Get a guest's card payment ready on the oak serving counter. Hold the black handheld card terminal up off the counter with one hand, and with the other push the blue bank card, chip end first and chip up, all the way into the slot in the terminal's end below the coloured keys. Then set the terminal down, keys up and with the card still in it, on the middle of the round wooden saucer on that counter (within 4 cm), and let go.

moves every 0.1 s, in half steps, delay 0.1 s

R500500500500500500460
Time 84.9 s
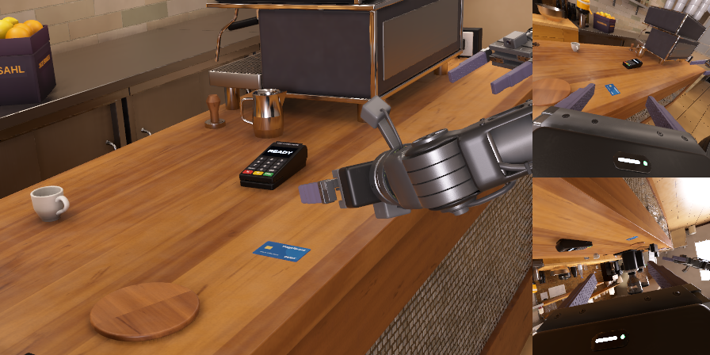C519 R598584630416530454549502413110e717543608 L524585495472536589594494532110e622532426

R496498499503500500460
R490496497508500499460
R477492494515502497500
R465490492521502496460
R456486490528502497460
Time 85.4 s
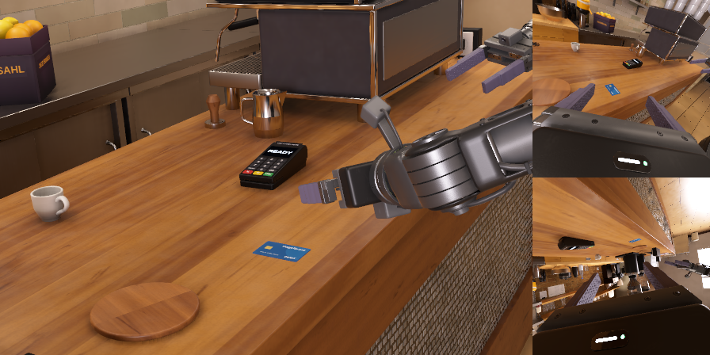C519 R593583629416536458548511413084e714539606 L524585495472536589594495532110e622532426

R449484490534504496460
R446482490535504495460 L501498498
R445482489535504495460
R445482492535504495460
R445480492535504495464
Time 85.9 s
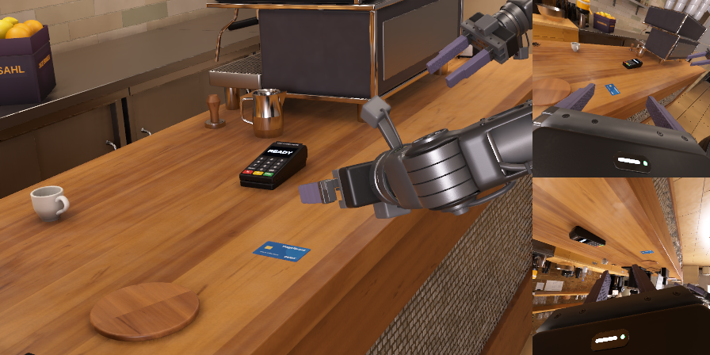C519 R578578626418551475547537420039e706529601 L524585495472536589594494532110e622532426

R446486497534504496500
R442496505532504498500
R440510521531504497500
R437526534527504496500
R438536542522502498500
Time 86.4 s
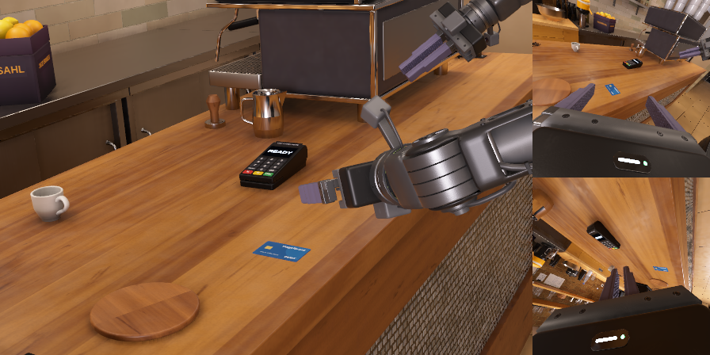C519 R561580630420559495547557432012e689520596 L524585495471536589594495533110e622532426

R444538544520502498500
R447538550518504499500
R442544556518504499500
R435550561521504499500
R431554563522504498500
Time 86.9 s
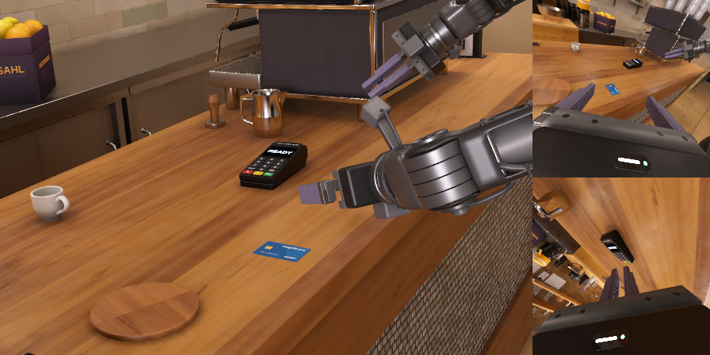C519 R544592644421561508547568443012e656516587 L524585494471536589594494533110e623532426

R433554561522502498500
R434552560521502499500
R433550561521504499500
R433548561521504499500
R433548561523502500500
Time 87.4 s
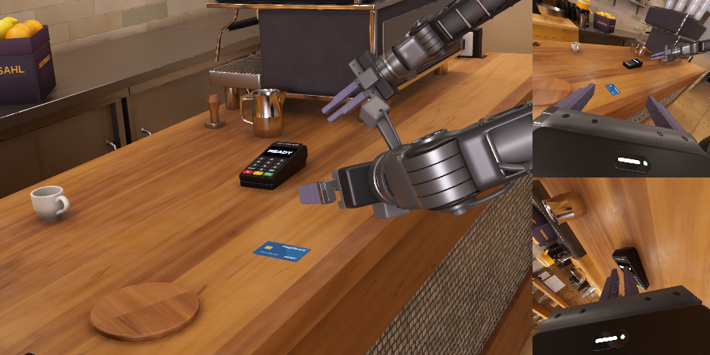C519 R524607660424561522549576457012e630529591 L524585495472536589594494533110e622532426

R434546563524502499500
R435546561522504498500e431576516
R440540555521504499500e440576514
R447534550517502501500e452574515
R463524537514502501500
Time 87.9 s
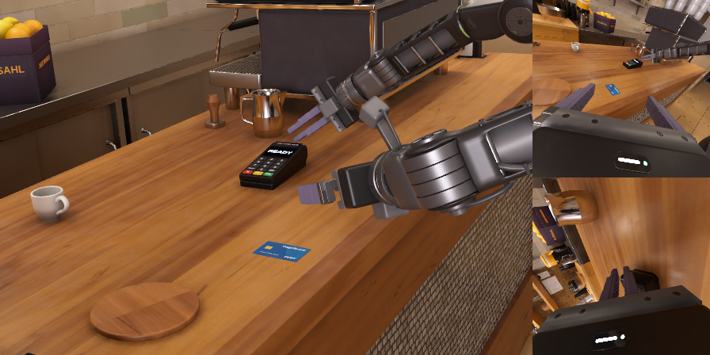C519 R507621675426558534550581471012e613550596 L524585494472536589594494532110e623532426

R477514525510502500500
R488502511
R499498504
hold
hold
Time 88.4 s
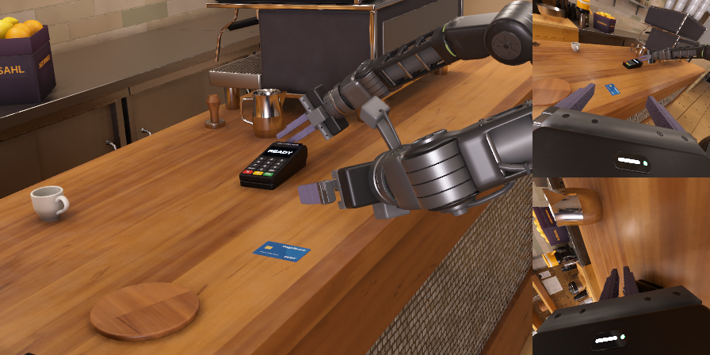C519 R503623678426556537550583474012e610555597 L524585495472536589594494532110e623532426

hold
hold
hold
R504496501
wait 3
R504500498 L501500506
R505506494 L499504514497500500500
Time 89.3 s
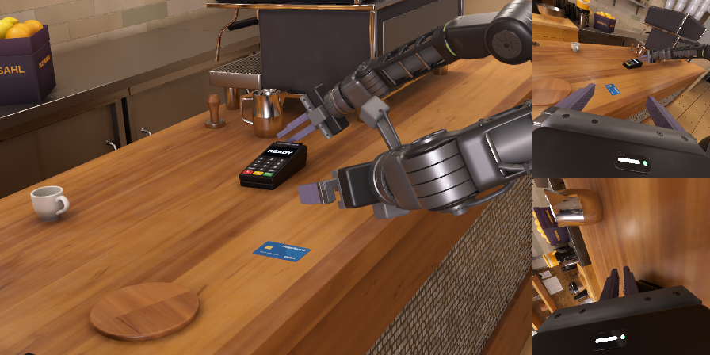C519 R504623678426556537550583474012e611555597 L523585495472536589594494532110e622532426

R503510487502500501500 L496506525496500499500
R501514483502498501500 L492508535496502499500
R492514475499494502500 L488512547493502499500
R482512468499490502500 L486514556491500498500
R473508460500484500500 L482516560491500498500
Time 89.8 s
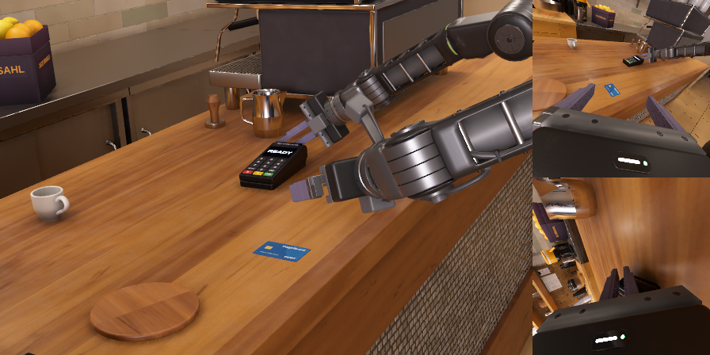C519 R502626673424556534551583477012e611554598 L520588506473542587595495532110e615528430

R465504454500480500500 L483516563490502500500
R460500450500478500500 L481516565490502500500
R462498449500478500500 L481518565490500500500
R466498447500478500500 L481518565488500498500
R467496445499478502500 L483516563490502497500
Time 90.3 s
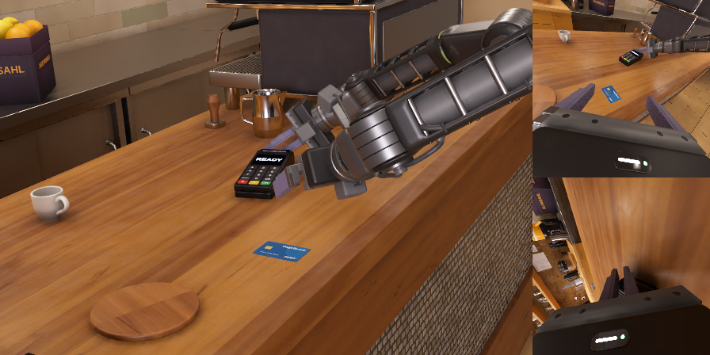C519 R491627659419556519555583488012e609559598 L514594524475551583595496530110e603521445

R470498445499478502500 L481516565491502498500
R473498445500478500500 L481516565490500500500
R474498440500476500500e486526492 L481516565490500500500
R475496439500476500500 L483516563490502500500e477498605
R478498438500478500500 L483518563490502500500e479504596
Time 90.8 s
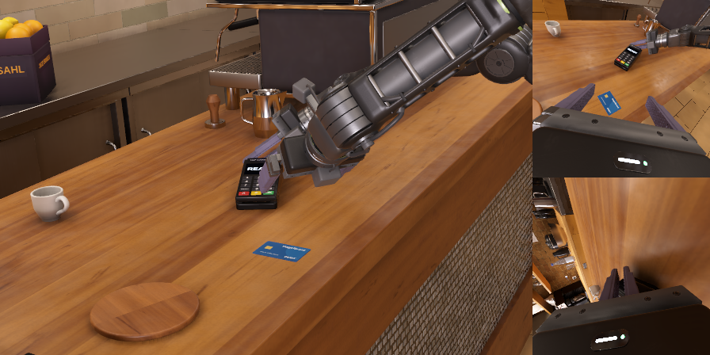C519 R482627643417556500556583500012e606565596 L508599542478559578596498529110e595516475

R482498439499478502500 L481516565491500498500
R486496437499478502500 L481516565491500498500
R490496443502478501500 L483518563491502498500
R496494451500482500500 L484518564490502500500
R506490467500486500500 L483516563490500500500
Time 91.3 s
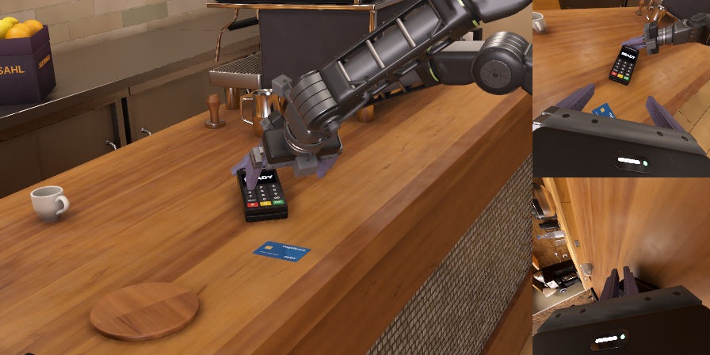C519 R478627628419556484555583511012e604568595 L502604561481567572596498527110e590520496

R521480486500490500500 L481514565490500500500
R536474506 L483516563491502498500
R557468510500498497500 L483516563491502498500
R573468505501498496500 L480516563492500501500
R586470492502498491500 L480516563492500501500e482546560
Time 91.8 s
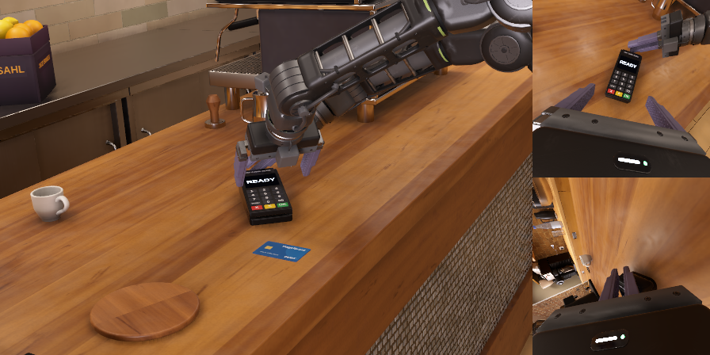C519 R490620627420557481555582514012e611553595 L497609579483574566597499526110e585529512

R596474480502500488500e547414474 L481516562490502500500
R601476473503500487500 L481514559490502500500
R601480471504498485500 L482514555493500499500
R594482473503498487500 L486512546494500501500
R584484475502498488500 L490508535494500501500
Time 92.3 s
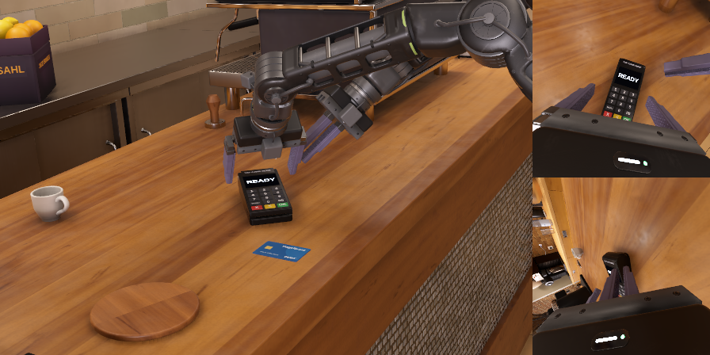C519 R516614620426565482563576516012e627530589 L491614595485579559597500525110e579543525

R561488482503498490500 L493504525
R539492490 L496504515500500500500
R519496495501500496500 L498500506500500500500
R507498498500500497500
L501498498
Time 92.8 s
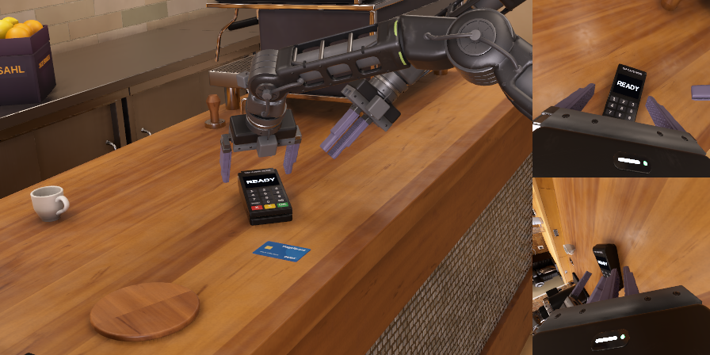C519 R525613618430569482567572518012e634525586 L490615599486581557597500525110e577547527

hold
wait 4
R501498496 L503496497
hold
L503496497
hold
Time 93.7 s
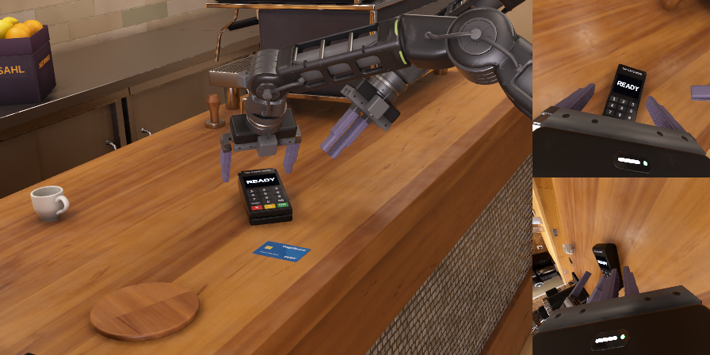C519 R525613617430569482567572518012e634525586 L490615599485580558597500525110e577547527

hold
L506500499500504500500
L509502502500508500500
L509512505500508500500
L511522509500508500500
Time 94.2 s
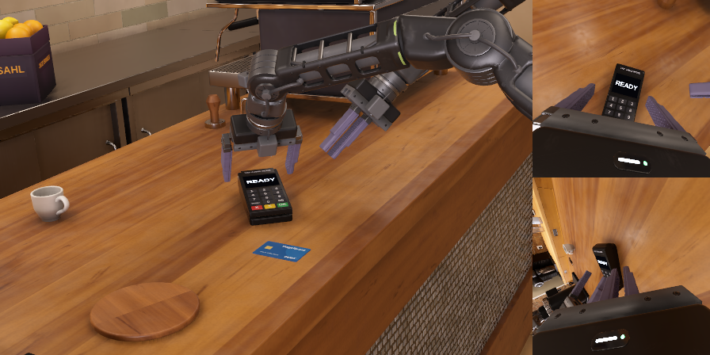C519 R525613617430569482567572518012e634525586 L491616600488581558598500520110e577548527

L507532513500506500500
L505540517
L502542517
L500538513
L498526509
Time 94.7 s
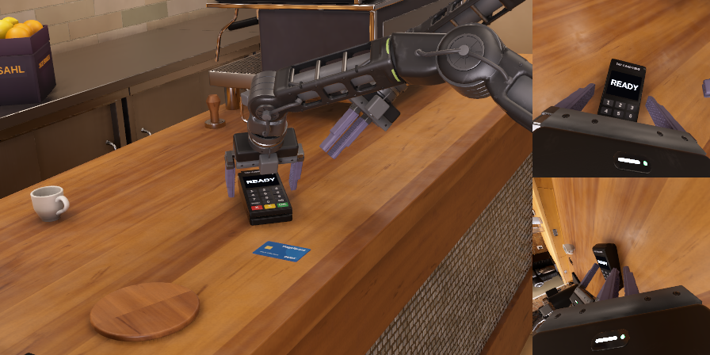C519 R525613617430569482567572518012e634525586 L492627604490581558598500518110e574554529

L501514506
L502506501
R501498498
hold
hold
L501498498500502500460
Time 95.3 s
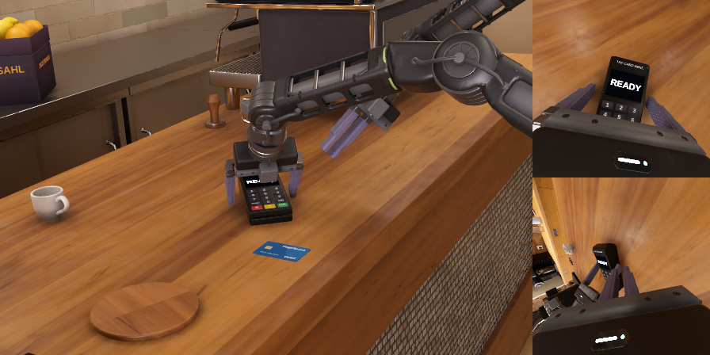C519 R525613617430569482567572518012e634525586 L492629605490581558598500518110e573555529

L501498498500502500460
L501498498500500500460
hold
hold
L503498497502500501465
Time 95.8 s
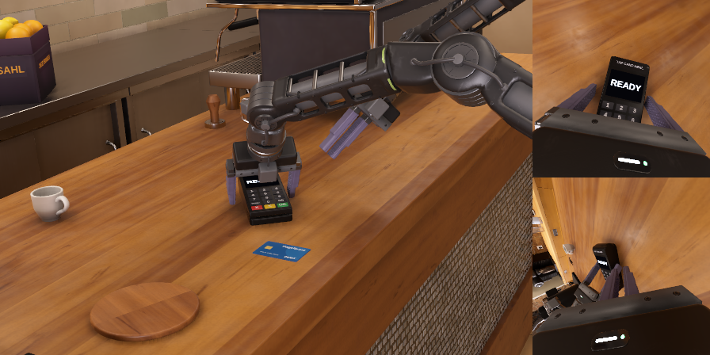C519 R525613617430569482567572518012e634525586 L492629605490581558599500517096e573556529

hold
L501498498
hold
hold
R503498497500500500514 L501496498
R498500490 L501486498
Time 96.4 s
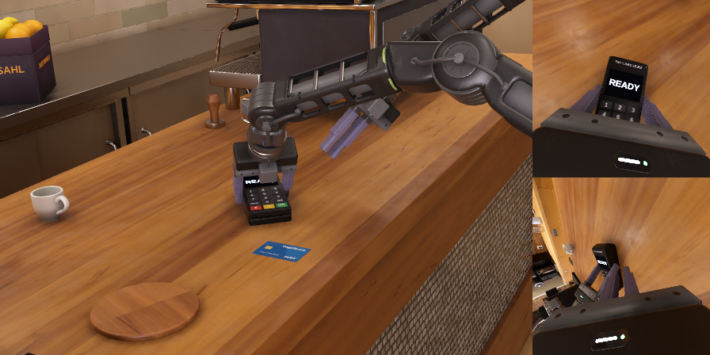C519 R525613617430569482567572517012e634525586 L492629605490580559599500517080e573555529

R492500481 L503472497
R488502464501500498500e485502480 L499454492500496500500
R483504451503498497500 L495442481501494498500e507484495
R475506436501498496500 L487444462503488497500
R469506427501498496500 L476456440505478497500
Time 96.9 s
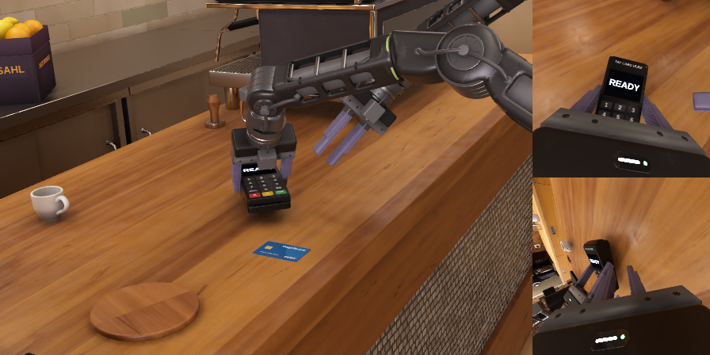C519 R521614609432571482568571519026e631525581 L491620602488580558598499521080e575550527

R466508421503498497500 L467470420505470497500
R466508418503498497500 L462480407505466494500
R467508420501498496500 L458484402505466494500
R467508420501500496500e472516449 L459486401505464494500e502478478
R467506420501500496500e471518446 L459486401505464494500
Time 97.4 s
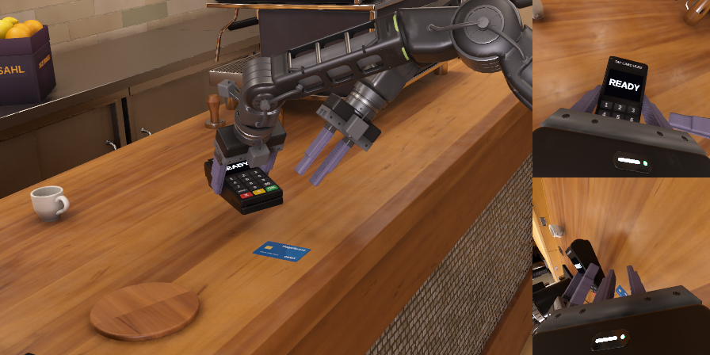C519 R511616587435574481571568521026e625528569 L480613579475578557587493549080e578540519

R467506420501498496500e472520449 L461484402505464494500
R467508422501498496500e472524452 L459484401503464493500
R467508422503498497500e474528453 L461486402505464494500
R467508422503498497500e475530452 L461486402504464495500
R469506424500498497500e475534454 L463484403504466495500
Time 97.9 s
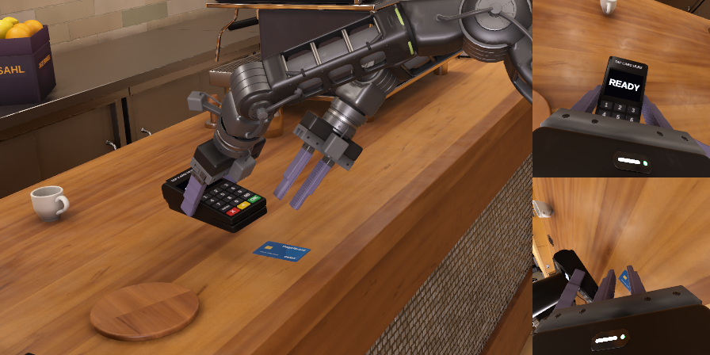C519 R501619564439577482574564523026e618534555 L468611551461578549564484575080e577536513

R474506433500498497500 L465486410505468494500
R479506447501498498500 L470488419504472495500
R486502463 L480488442503480497500
R493500477500500500500 L489490466501486498500
R499498489 L497494485
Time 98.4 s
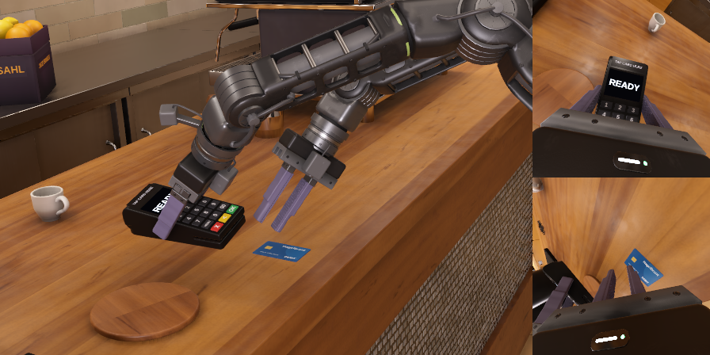C519 R494621549441579481575562524026e614541547 L459608530454579541542479588080e574536509

hold
hold
hold
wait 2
R503498503 L506494502
R503498505 L506494505
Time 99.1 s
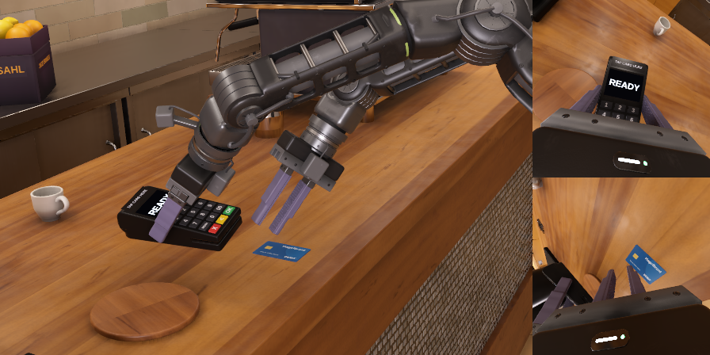C519 R494621548441579481575562524026e614541547 L459608529453579540541479589080e574536509

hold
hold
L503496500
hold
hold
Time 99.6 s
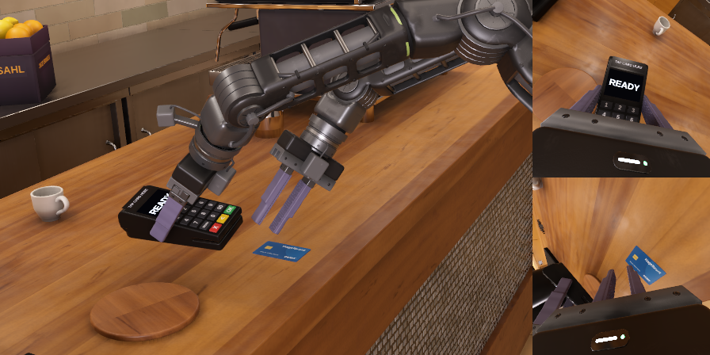C519 R494621549441579481575562524026e614541547 L459608529453579540541479589080e574536509

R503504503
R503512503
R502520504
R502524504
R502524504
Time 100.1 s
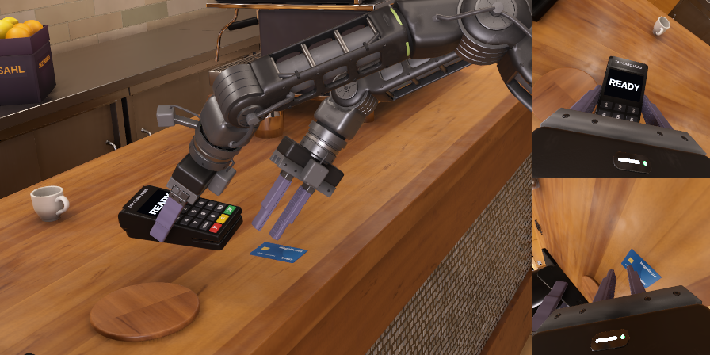C519 R494625549441579481575562524026e612542548 L459608529453579540541479589080e574536509

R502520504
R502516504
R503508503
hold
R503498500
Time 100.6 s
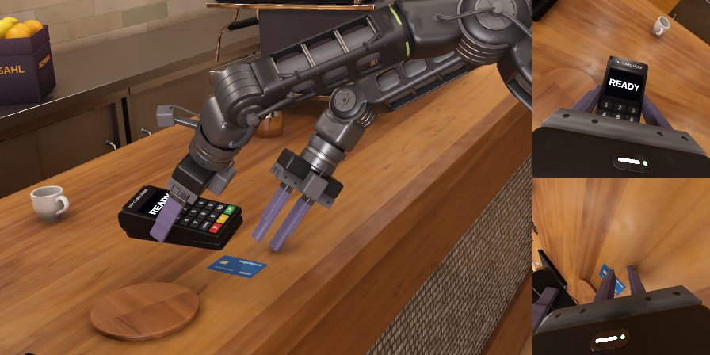C519 R493629550441579481575562524026e611543549 L459608529453579540541479589080e574536509

hold
hold
R502494501
R500488500
R492482491
R478480482
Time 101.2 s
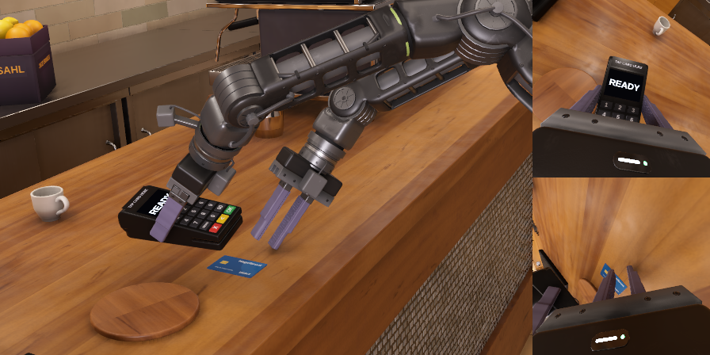C519 R492627549441579481575562524026e611544548 L459608529453579540541479589080e574536509

R461484471
R448488466
R446498462500500500500
R451506465
R466512475
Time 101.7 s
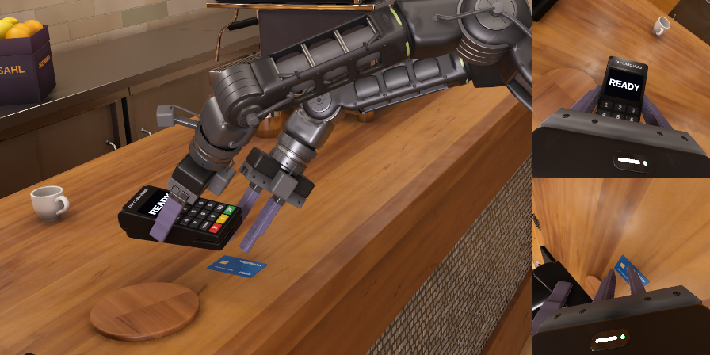C519 R478626540442579482576561524026e602560546 L459608529453579540541479589080e574536509

R481512485
R493510492
R500506497
hold
R504500501
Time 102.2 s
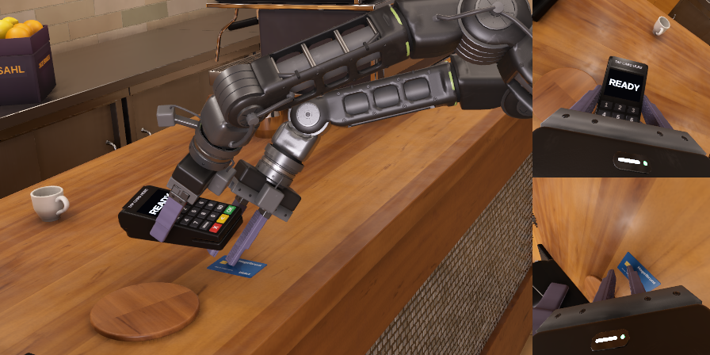C519 R475629538441579481575561524026e600565547 L459608529453579540541479589080e574536509

hold
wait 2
R504502501
R506502499
R512504494
R524504489
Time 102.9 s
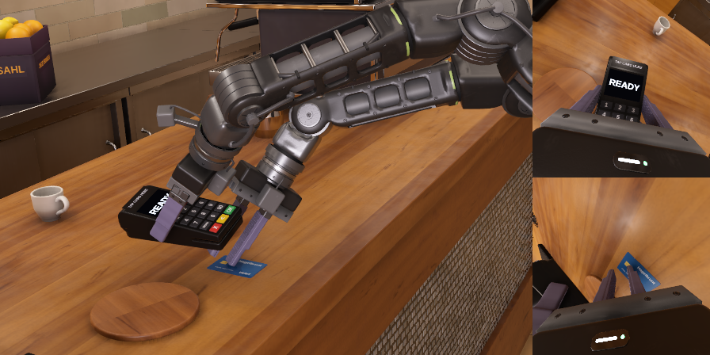C519 R476629537441579481575562524026e601564546 L459608529453579540541479589080e574536509

R538504479
R548504472
R555504467
R560504464
R563504463
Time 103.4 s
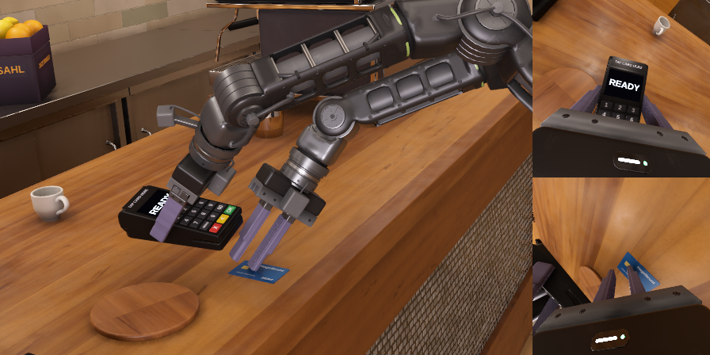C519 R488629530440578481574562524026e610550539 L459608529453579540541479589080e574536509

R563504463
R563504463
R560504464
R554504469
R544504474
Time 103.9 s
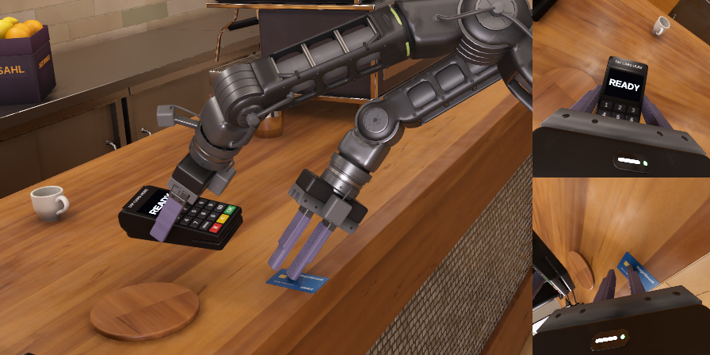C519 R503629521441578481575562524026e620540534 L459608529453579540541479589080e574536509

R531504481
R520504488
R512504494
hold
hold
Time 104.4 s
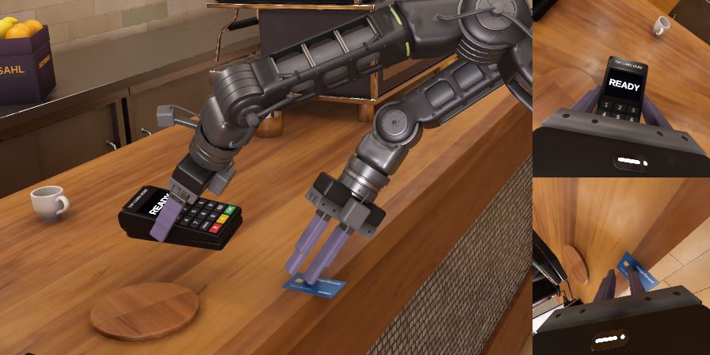C519 R507629518441579481575562524026e623538533 L459608529453579540541479589080e574536509

hold
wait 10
R504496501
R506494499499498502500
R508488499495498509500
R516484500493500515500
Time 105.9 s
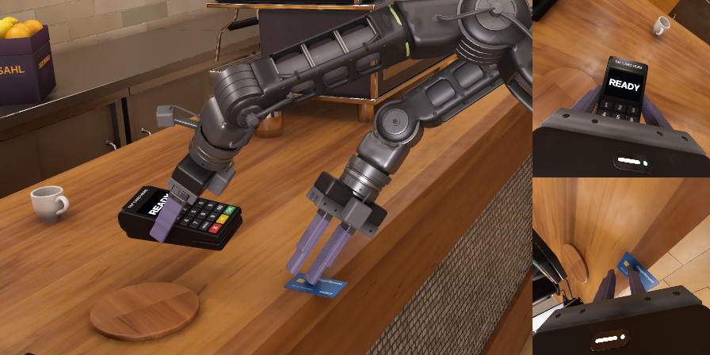C519 R507628518439577480573564524026e624536535 L459608529453579540541479589080e574536509

R517490498493500515500
R515494497496500515500
R517504501497500510500
R523520500498500506500
R520506498497500510500e469514624
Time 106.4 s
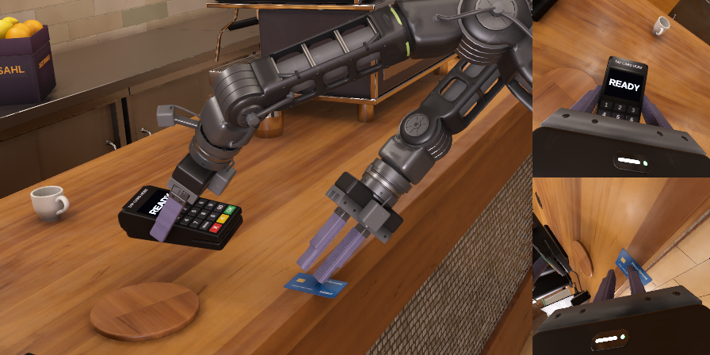C519 R511629518431568478565573521025e622530556 L459608529453579540541479589080e574536509

R520488498495500516500e471528644
R523484500491500524500e477540630
R528484497491498531500e483544601
R535488492488498534500
R539490493487498536500
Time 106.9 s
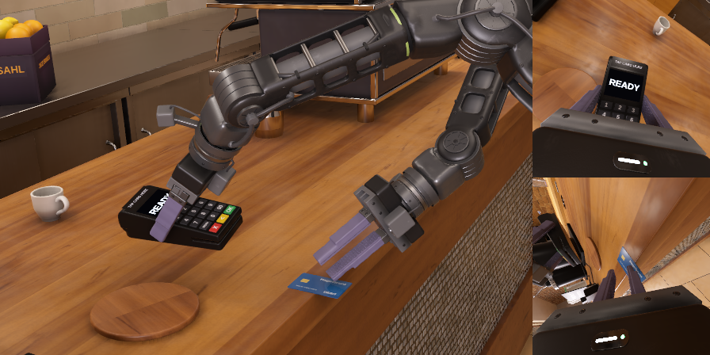C519 R518626517417549474546587516026e616540587 L459608529453579540541479589080e574536509

R542494493486498537500
R542498493486500537500
R535510495487500536500
R529520495488498534500e458592520
R517530495489498530500e460596511
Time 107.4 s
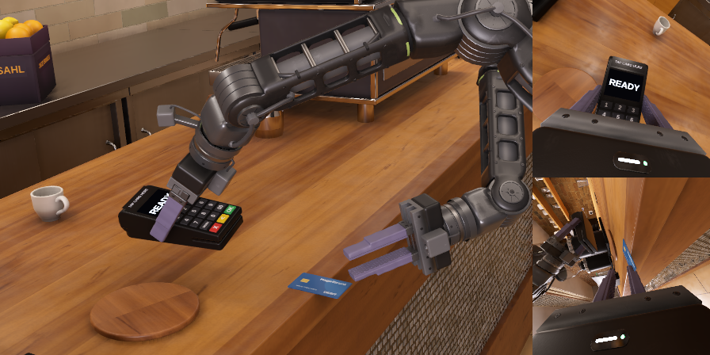C519 R527626517406515470514599505026e608558596 L459608529453579540541479589080e574536509

R502534494491498524500
R485530490495498516500
R472518487497500510500
R464508487
R464502487
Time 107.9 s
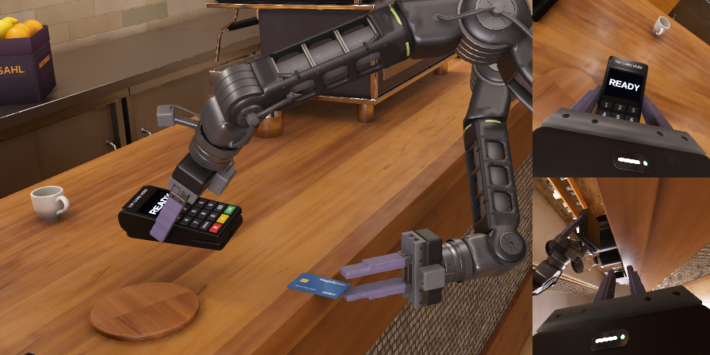C519 R521633514405500470500600500026e602573593 L459608529453579540541479589080e574536509

R473498489
R484498495
R494500498
hold
hold
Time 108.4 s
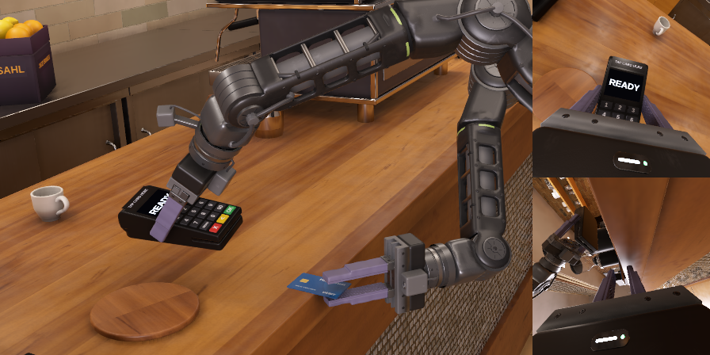C519 R517633512405500469500600500026e601574591 L459608529453579540541479589080e574536509

hold
hold
hold
hold
hold
hold
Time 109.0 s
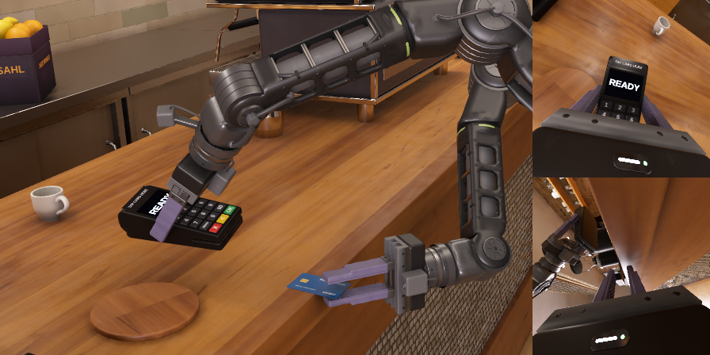C519 R517633512405500469500600500026e601574591 L459608529453579540541479589080e574536509

hold
hold
hold
R503498500500500500474
hold
hold
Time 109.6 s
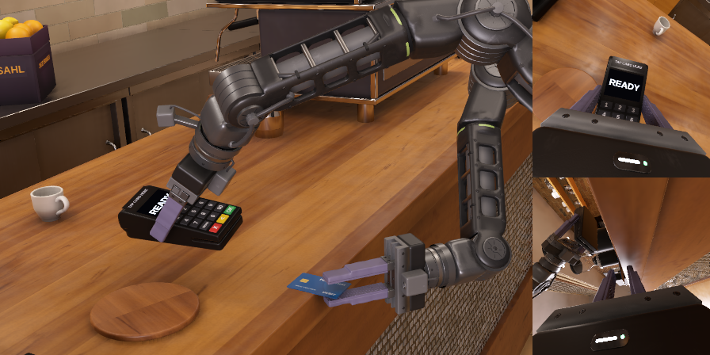C519 R517633512405501469501600500026e601574591 L459608529453579540541479589080e574536509

hold
hold
hold
hold
R504490501 L502496501502498501500
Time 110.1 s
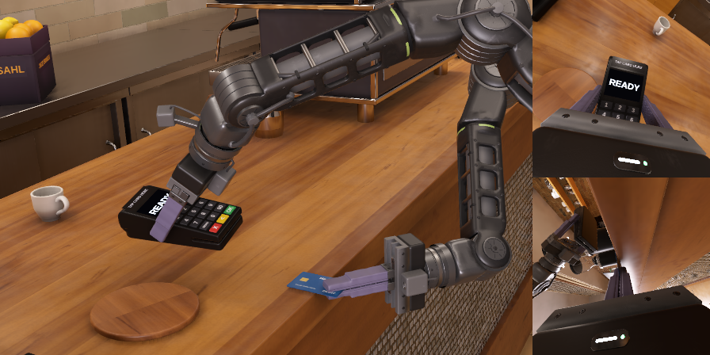C519 R517633512405501469501600500000e601574591 L459608529453579540541479589080e574536509

R506480499 L500496503
R505466497 L499494504
R502450494503498500500 L496494505
R492440488510494498500 L497496503
R477432481515490494500 L497496503
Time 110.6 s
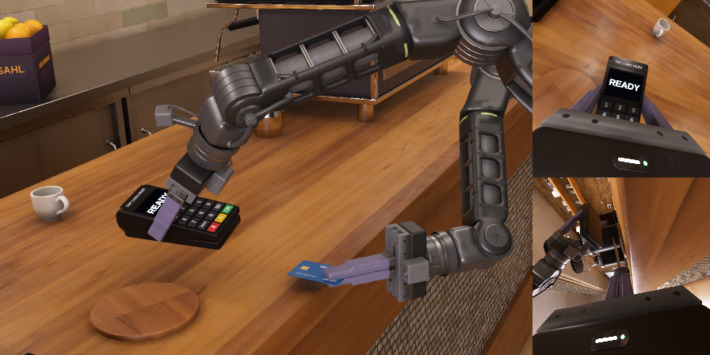C519 R516624511405502468501600502000e604565591 L458608530453578540540478589080e573537509

R464436478518488491500 L499496502
R454444481519488492500
R455456489516490493500
R461470497512494494500
R469482503507496498500
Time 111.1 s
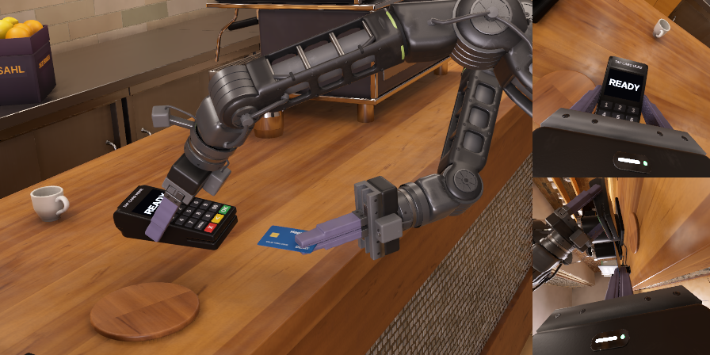C519 R505610506409514460507598518000e609551588 L457608530452578540540478589080e573537509

R476494511
R483498512
R491498508
R497496503
R502498501
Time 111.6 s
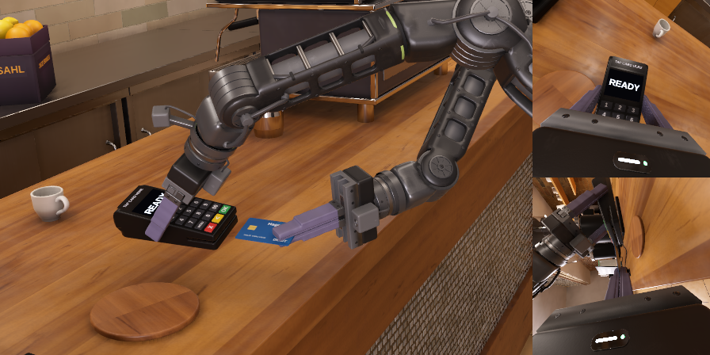C519 R499609508410515459508598520000e608552589 L457608530452578540540479589080e573537509

hold
hold
hold
R502496501
R497496503
R495496506500500497500
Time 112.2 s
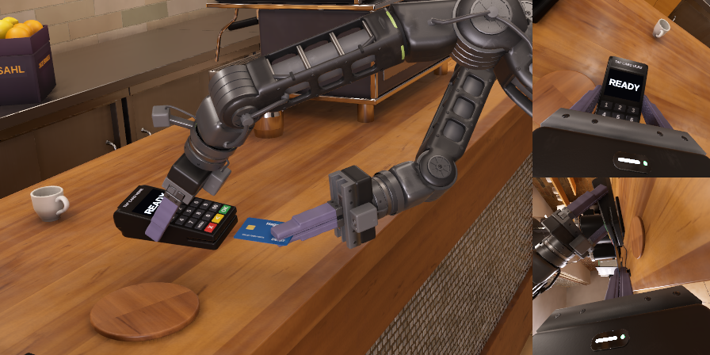C519 R498608508410515459507598520000e608552589 L457608530452578540540479589080e573537509

R495496506
R495496506
R493498505
R493498505
R493498505
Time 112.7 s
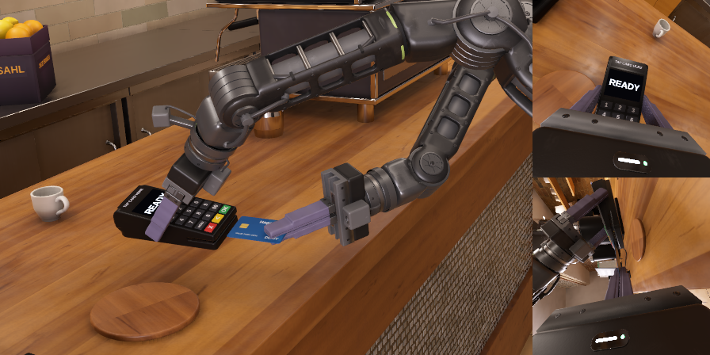C519 R496608510410516459509598520000e608553589 L457608530452578540540479589080e573537509

R493498505
R496498505
R497498503
R497498503
R497500503
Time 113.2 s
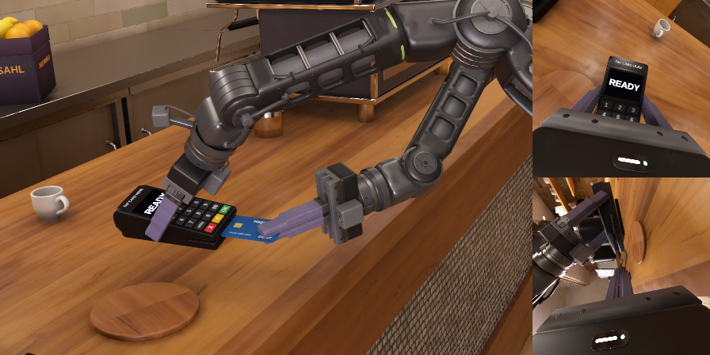C519 R493608511410516459509598520000e607554589 L457608530452578540540479589080e573537509

R496502505
R496502505
R497500503
R497498503
R496496505 L508494499
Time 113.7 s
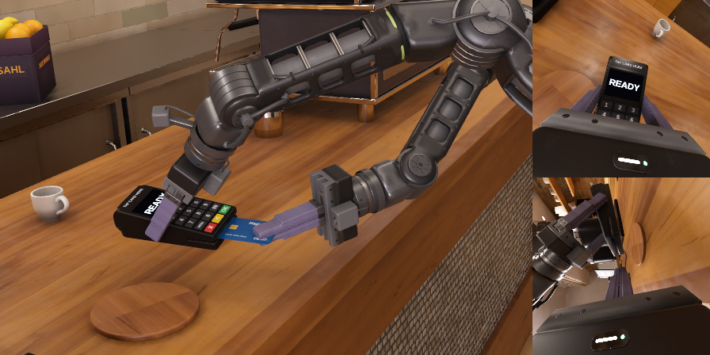C519 R492609512410516459509598520000e607555589 L457608530452578540540479589080e573537509

R492496507 L514496496
R490496510 L517496495
R487496510 L518496494
R487496510 L519496492
R487496510 L518496494
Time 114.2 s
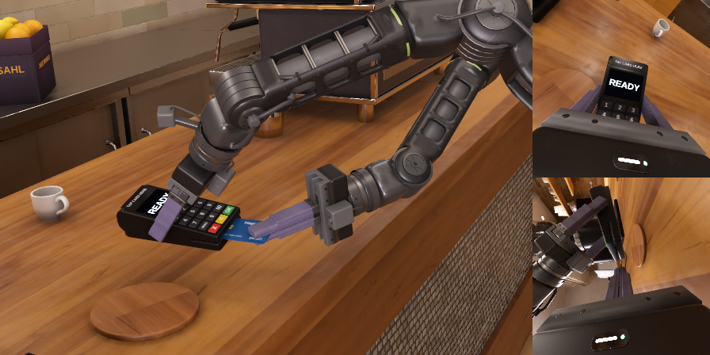C519 R490609512410517459509598520000e606556589 L459608529452578540540479589080e575535509

R487496510 L519496495
R486496512 L521498494
R486494512 L521496494
R486494512 L521496494
R486496512 L519498495
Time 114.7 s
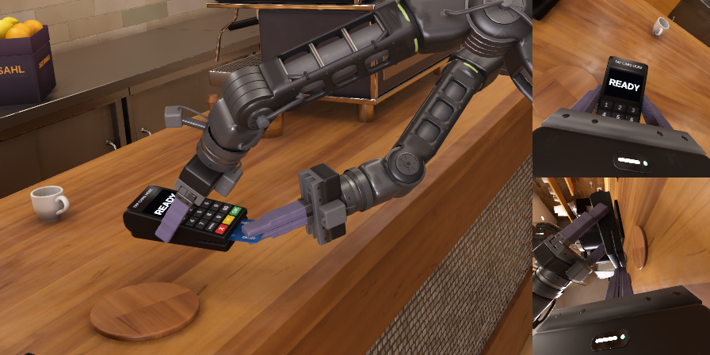C519 R487609513410517459509598520000e606558590 L462608528452578540540479589080e577533508

R484496510 L519498495
R503496503 L504496501498500499500
L505496504
R501496498500498500500 L501494498500500500500
L504496501
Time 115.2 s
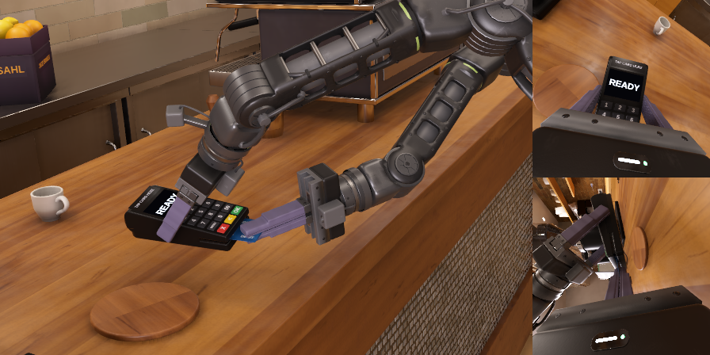C519 R487609514410516459509598520000e606558590 L462608528452578540539479589080e577533508

hold
R504496501
R503496503 L504496501
R497496503 L504498501
R493496505
R492496507
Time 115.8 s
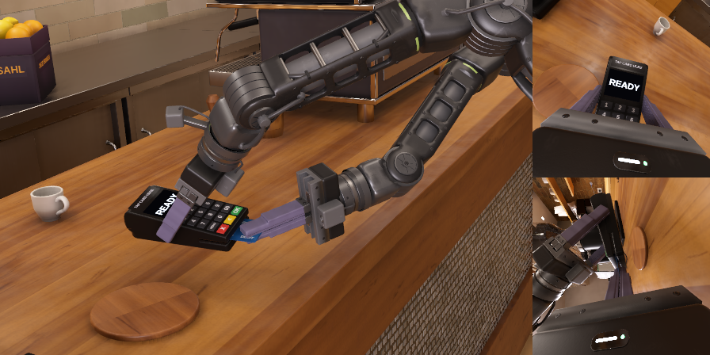C519 R487609514410517459509598520000e606558590 L461608528452578540540479589080e576533508

R491496508499502502500
R488494508
R487494510
R486494512
R483494512
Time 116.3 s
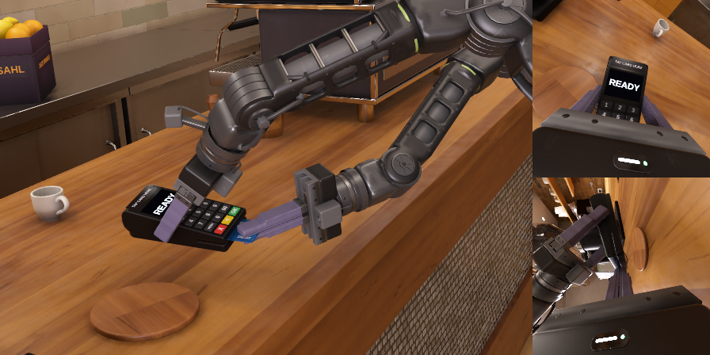C519 R486609514410516459509598520000e605559590 L460608528451577540540479589080e576533508

R482494513
R504496501500500500500 L504496501500500500500
hold
hold
hold
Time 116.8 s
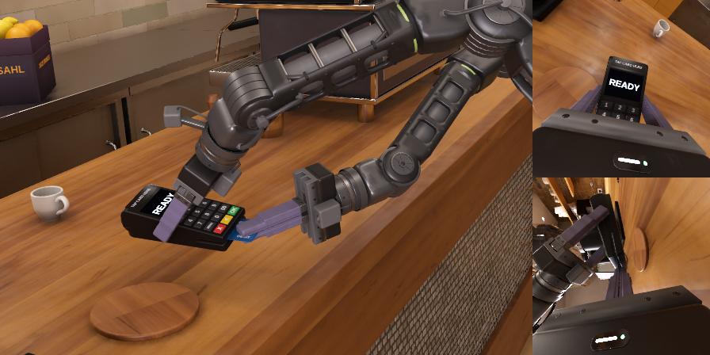C519 R486609514410516459509598520000e605559590 L460608528451577540539479589080e576534508

hold
hold
R503496503500500500522
hold
hold
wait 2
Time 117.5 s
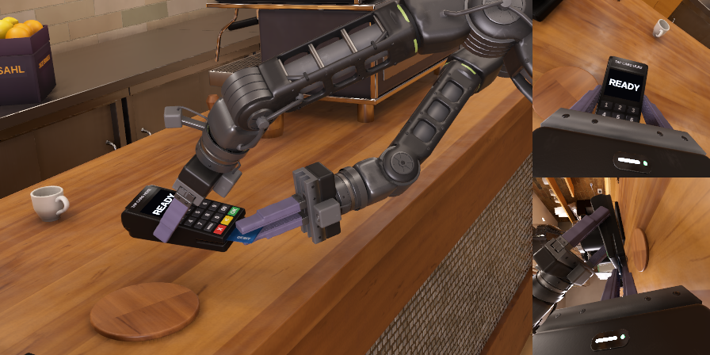C519 R486609514410516459509598520018e605558590 L460608528450577540540479589080e576534508

hold
R507498501
R513496500
R523496500
R536494500
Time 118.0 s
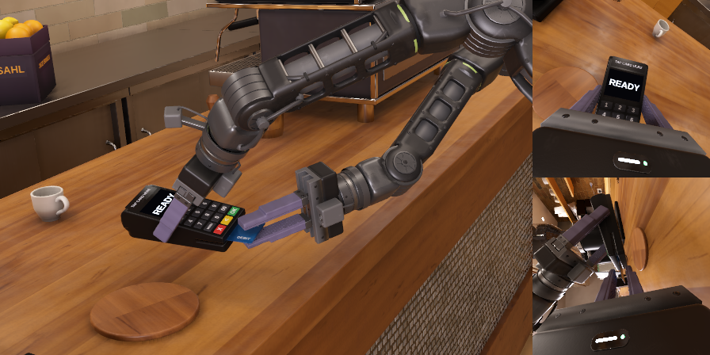C519 R488609514410517459509598520022e606557590 L460608528450577540540479589080e576534508

R546492504
R550490512 L503496497499500502500
R546488522 L499500492496498502500
R535488530 L490508477492496504500
R525488533 L482516462486496504500
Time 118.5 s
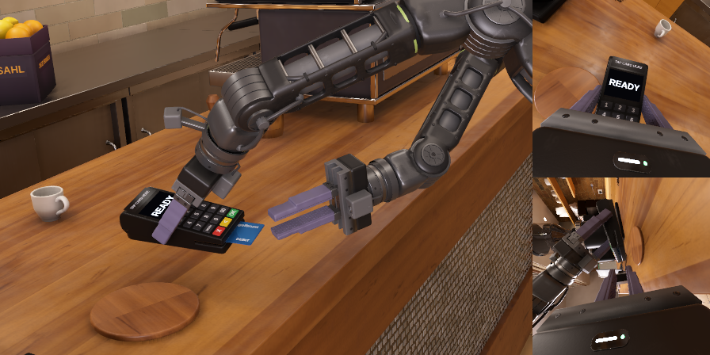C519 R500607519410516459509598520022e613551596 L459609526449578537539482591080e576534509

R513490528 L473524445482494506500
R505494522 L467530432479492506500
L466534431483494505500
R502496504 L469532439486496504500
L476528450
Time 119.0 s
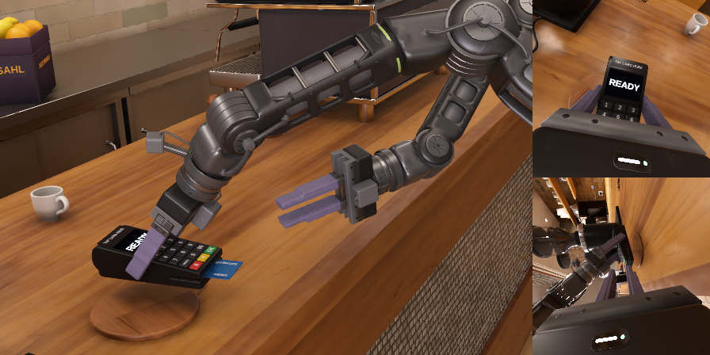C519 R501606524410517459509598520022e616550600 L449619509444580521534499594080e568541509

L485522465e475524493
L490512474e481520495
L496506486e488512496
Le494506498
hold
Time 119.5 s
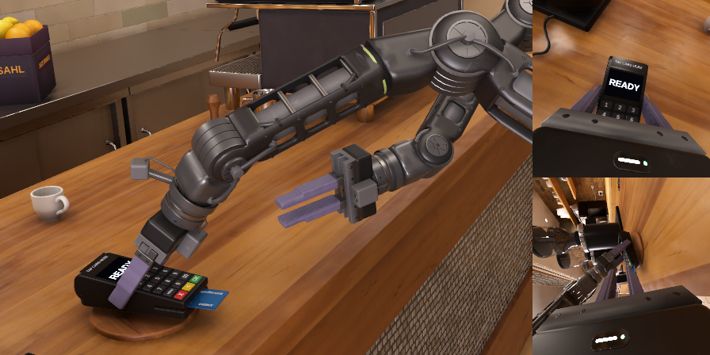C519 R501605524410517459509598520022e616550600 L446623503444580521534500594080e564545507

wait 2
L503496500
L503500500
L503504500
L504506501
L504506501
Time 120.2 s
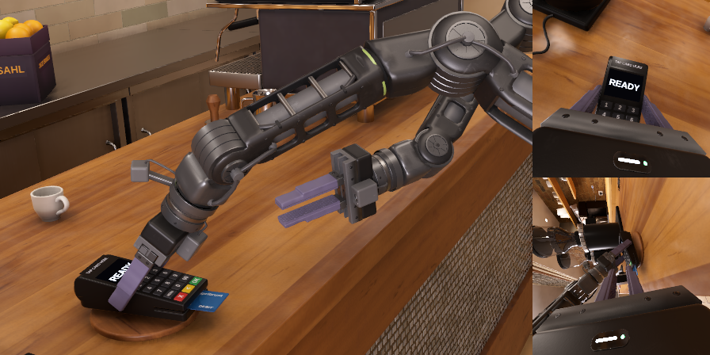C519 R501605524410517459509598520022e616550600 L446625502444580520534500594080e564546507

L503504500
L503502500
L504500501
L504500501
L503502503
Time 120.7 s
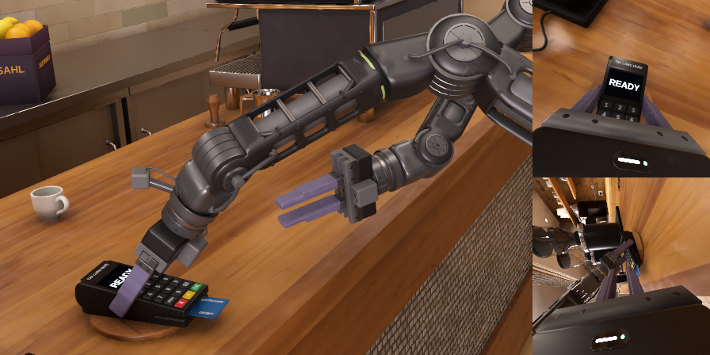C519 R501605524410517459509598520022e616550600 L446627502444580520534500594080e564546507

hold
L503496500
hold
hold
hold
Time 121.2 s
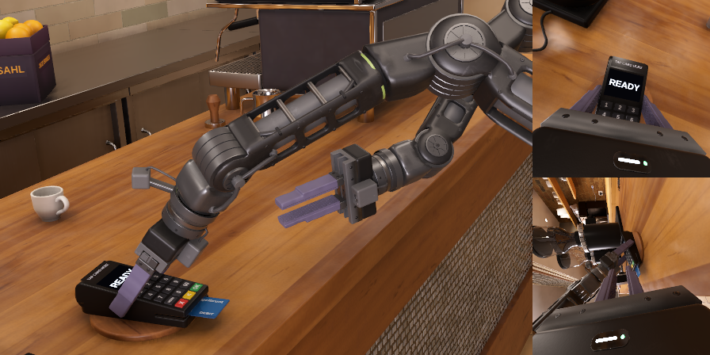C519 R501605524410517459509598520022e616550600 L446627502444580520534500594080e563546507

hold
hold
L503498503500500500520
hold
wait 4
L503496500
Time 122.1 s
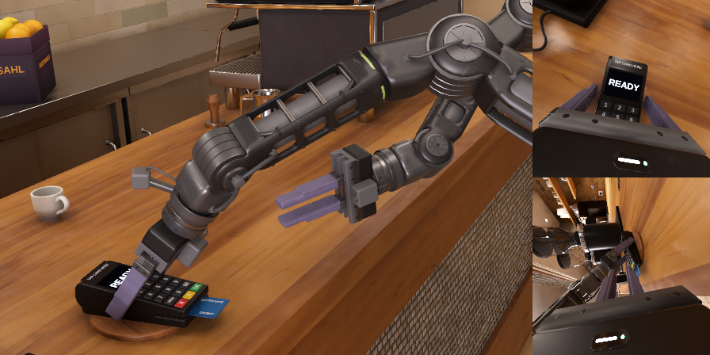C519 R501605524410517459509598520022e616550600 L446627503444580520534500594100e563546507

L507486498
L513472497
L522450495
L529432493
L534420489
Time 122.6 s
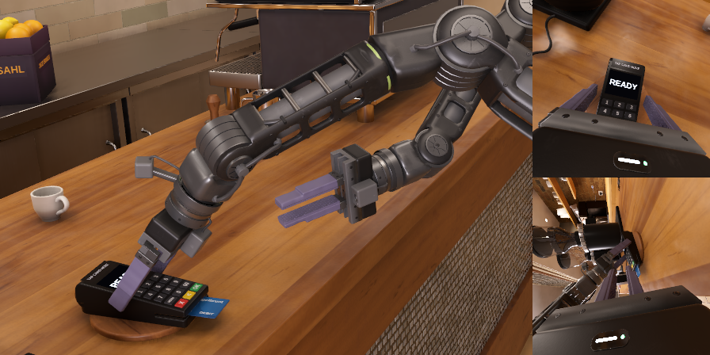C519 R501605524410517459509598520022e616550600 L449619502444580520534500594100e568540506

L536412488
L534416489
L530428491e530476504
L523448493e521486506
L515466497e513492500
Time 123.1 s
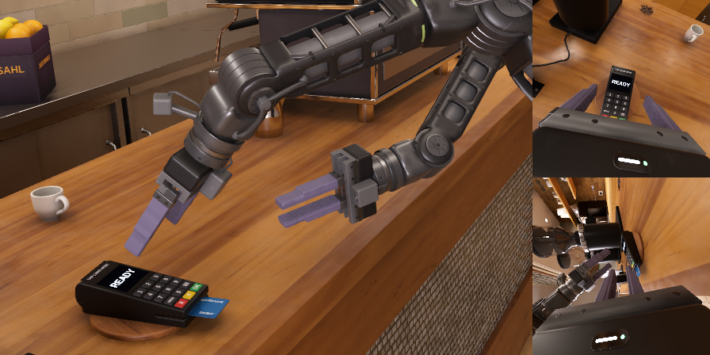C519 R501605524410516459509598520022e615550600 L458598499444580520534500594100e578531506

L508482499
L504492501
hold
hold
hold
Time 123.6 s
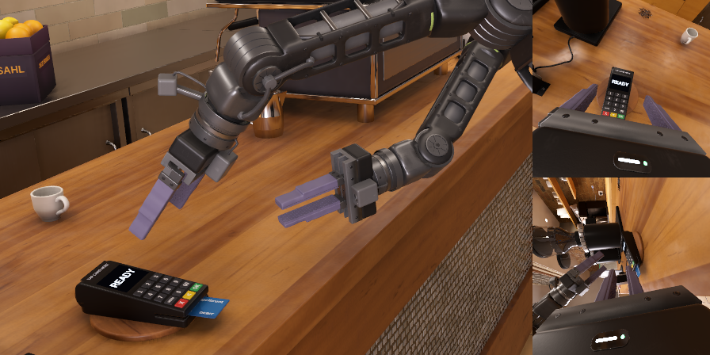C519 R501605524410517459509598520022e616550600 L459595498444580520534500594100e579530505

hold
hold
hold
hold
hold
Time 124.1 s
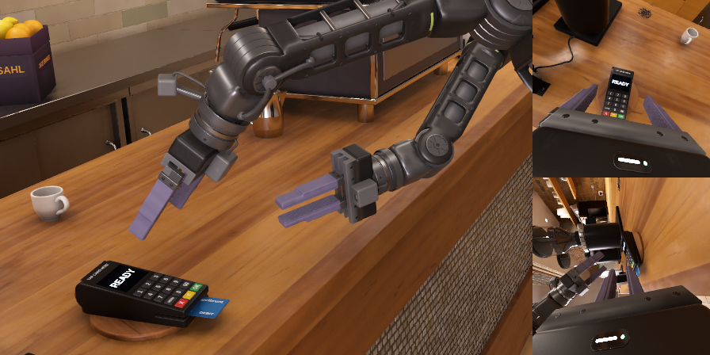C519 R501605524410517459509598520022e616550600 L459595498444580520534500594100e579530505

hold
hold
hold
hold
hold
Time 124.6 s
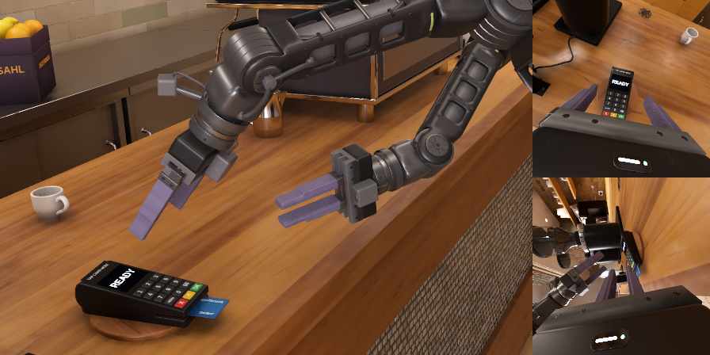C519 R501605524410517459509598520022e616550600 L459595498444580520534500594100e579530505

done
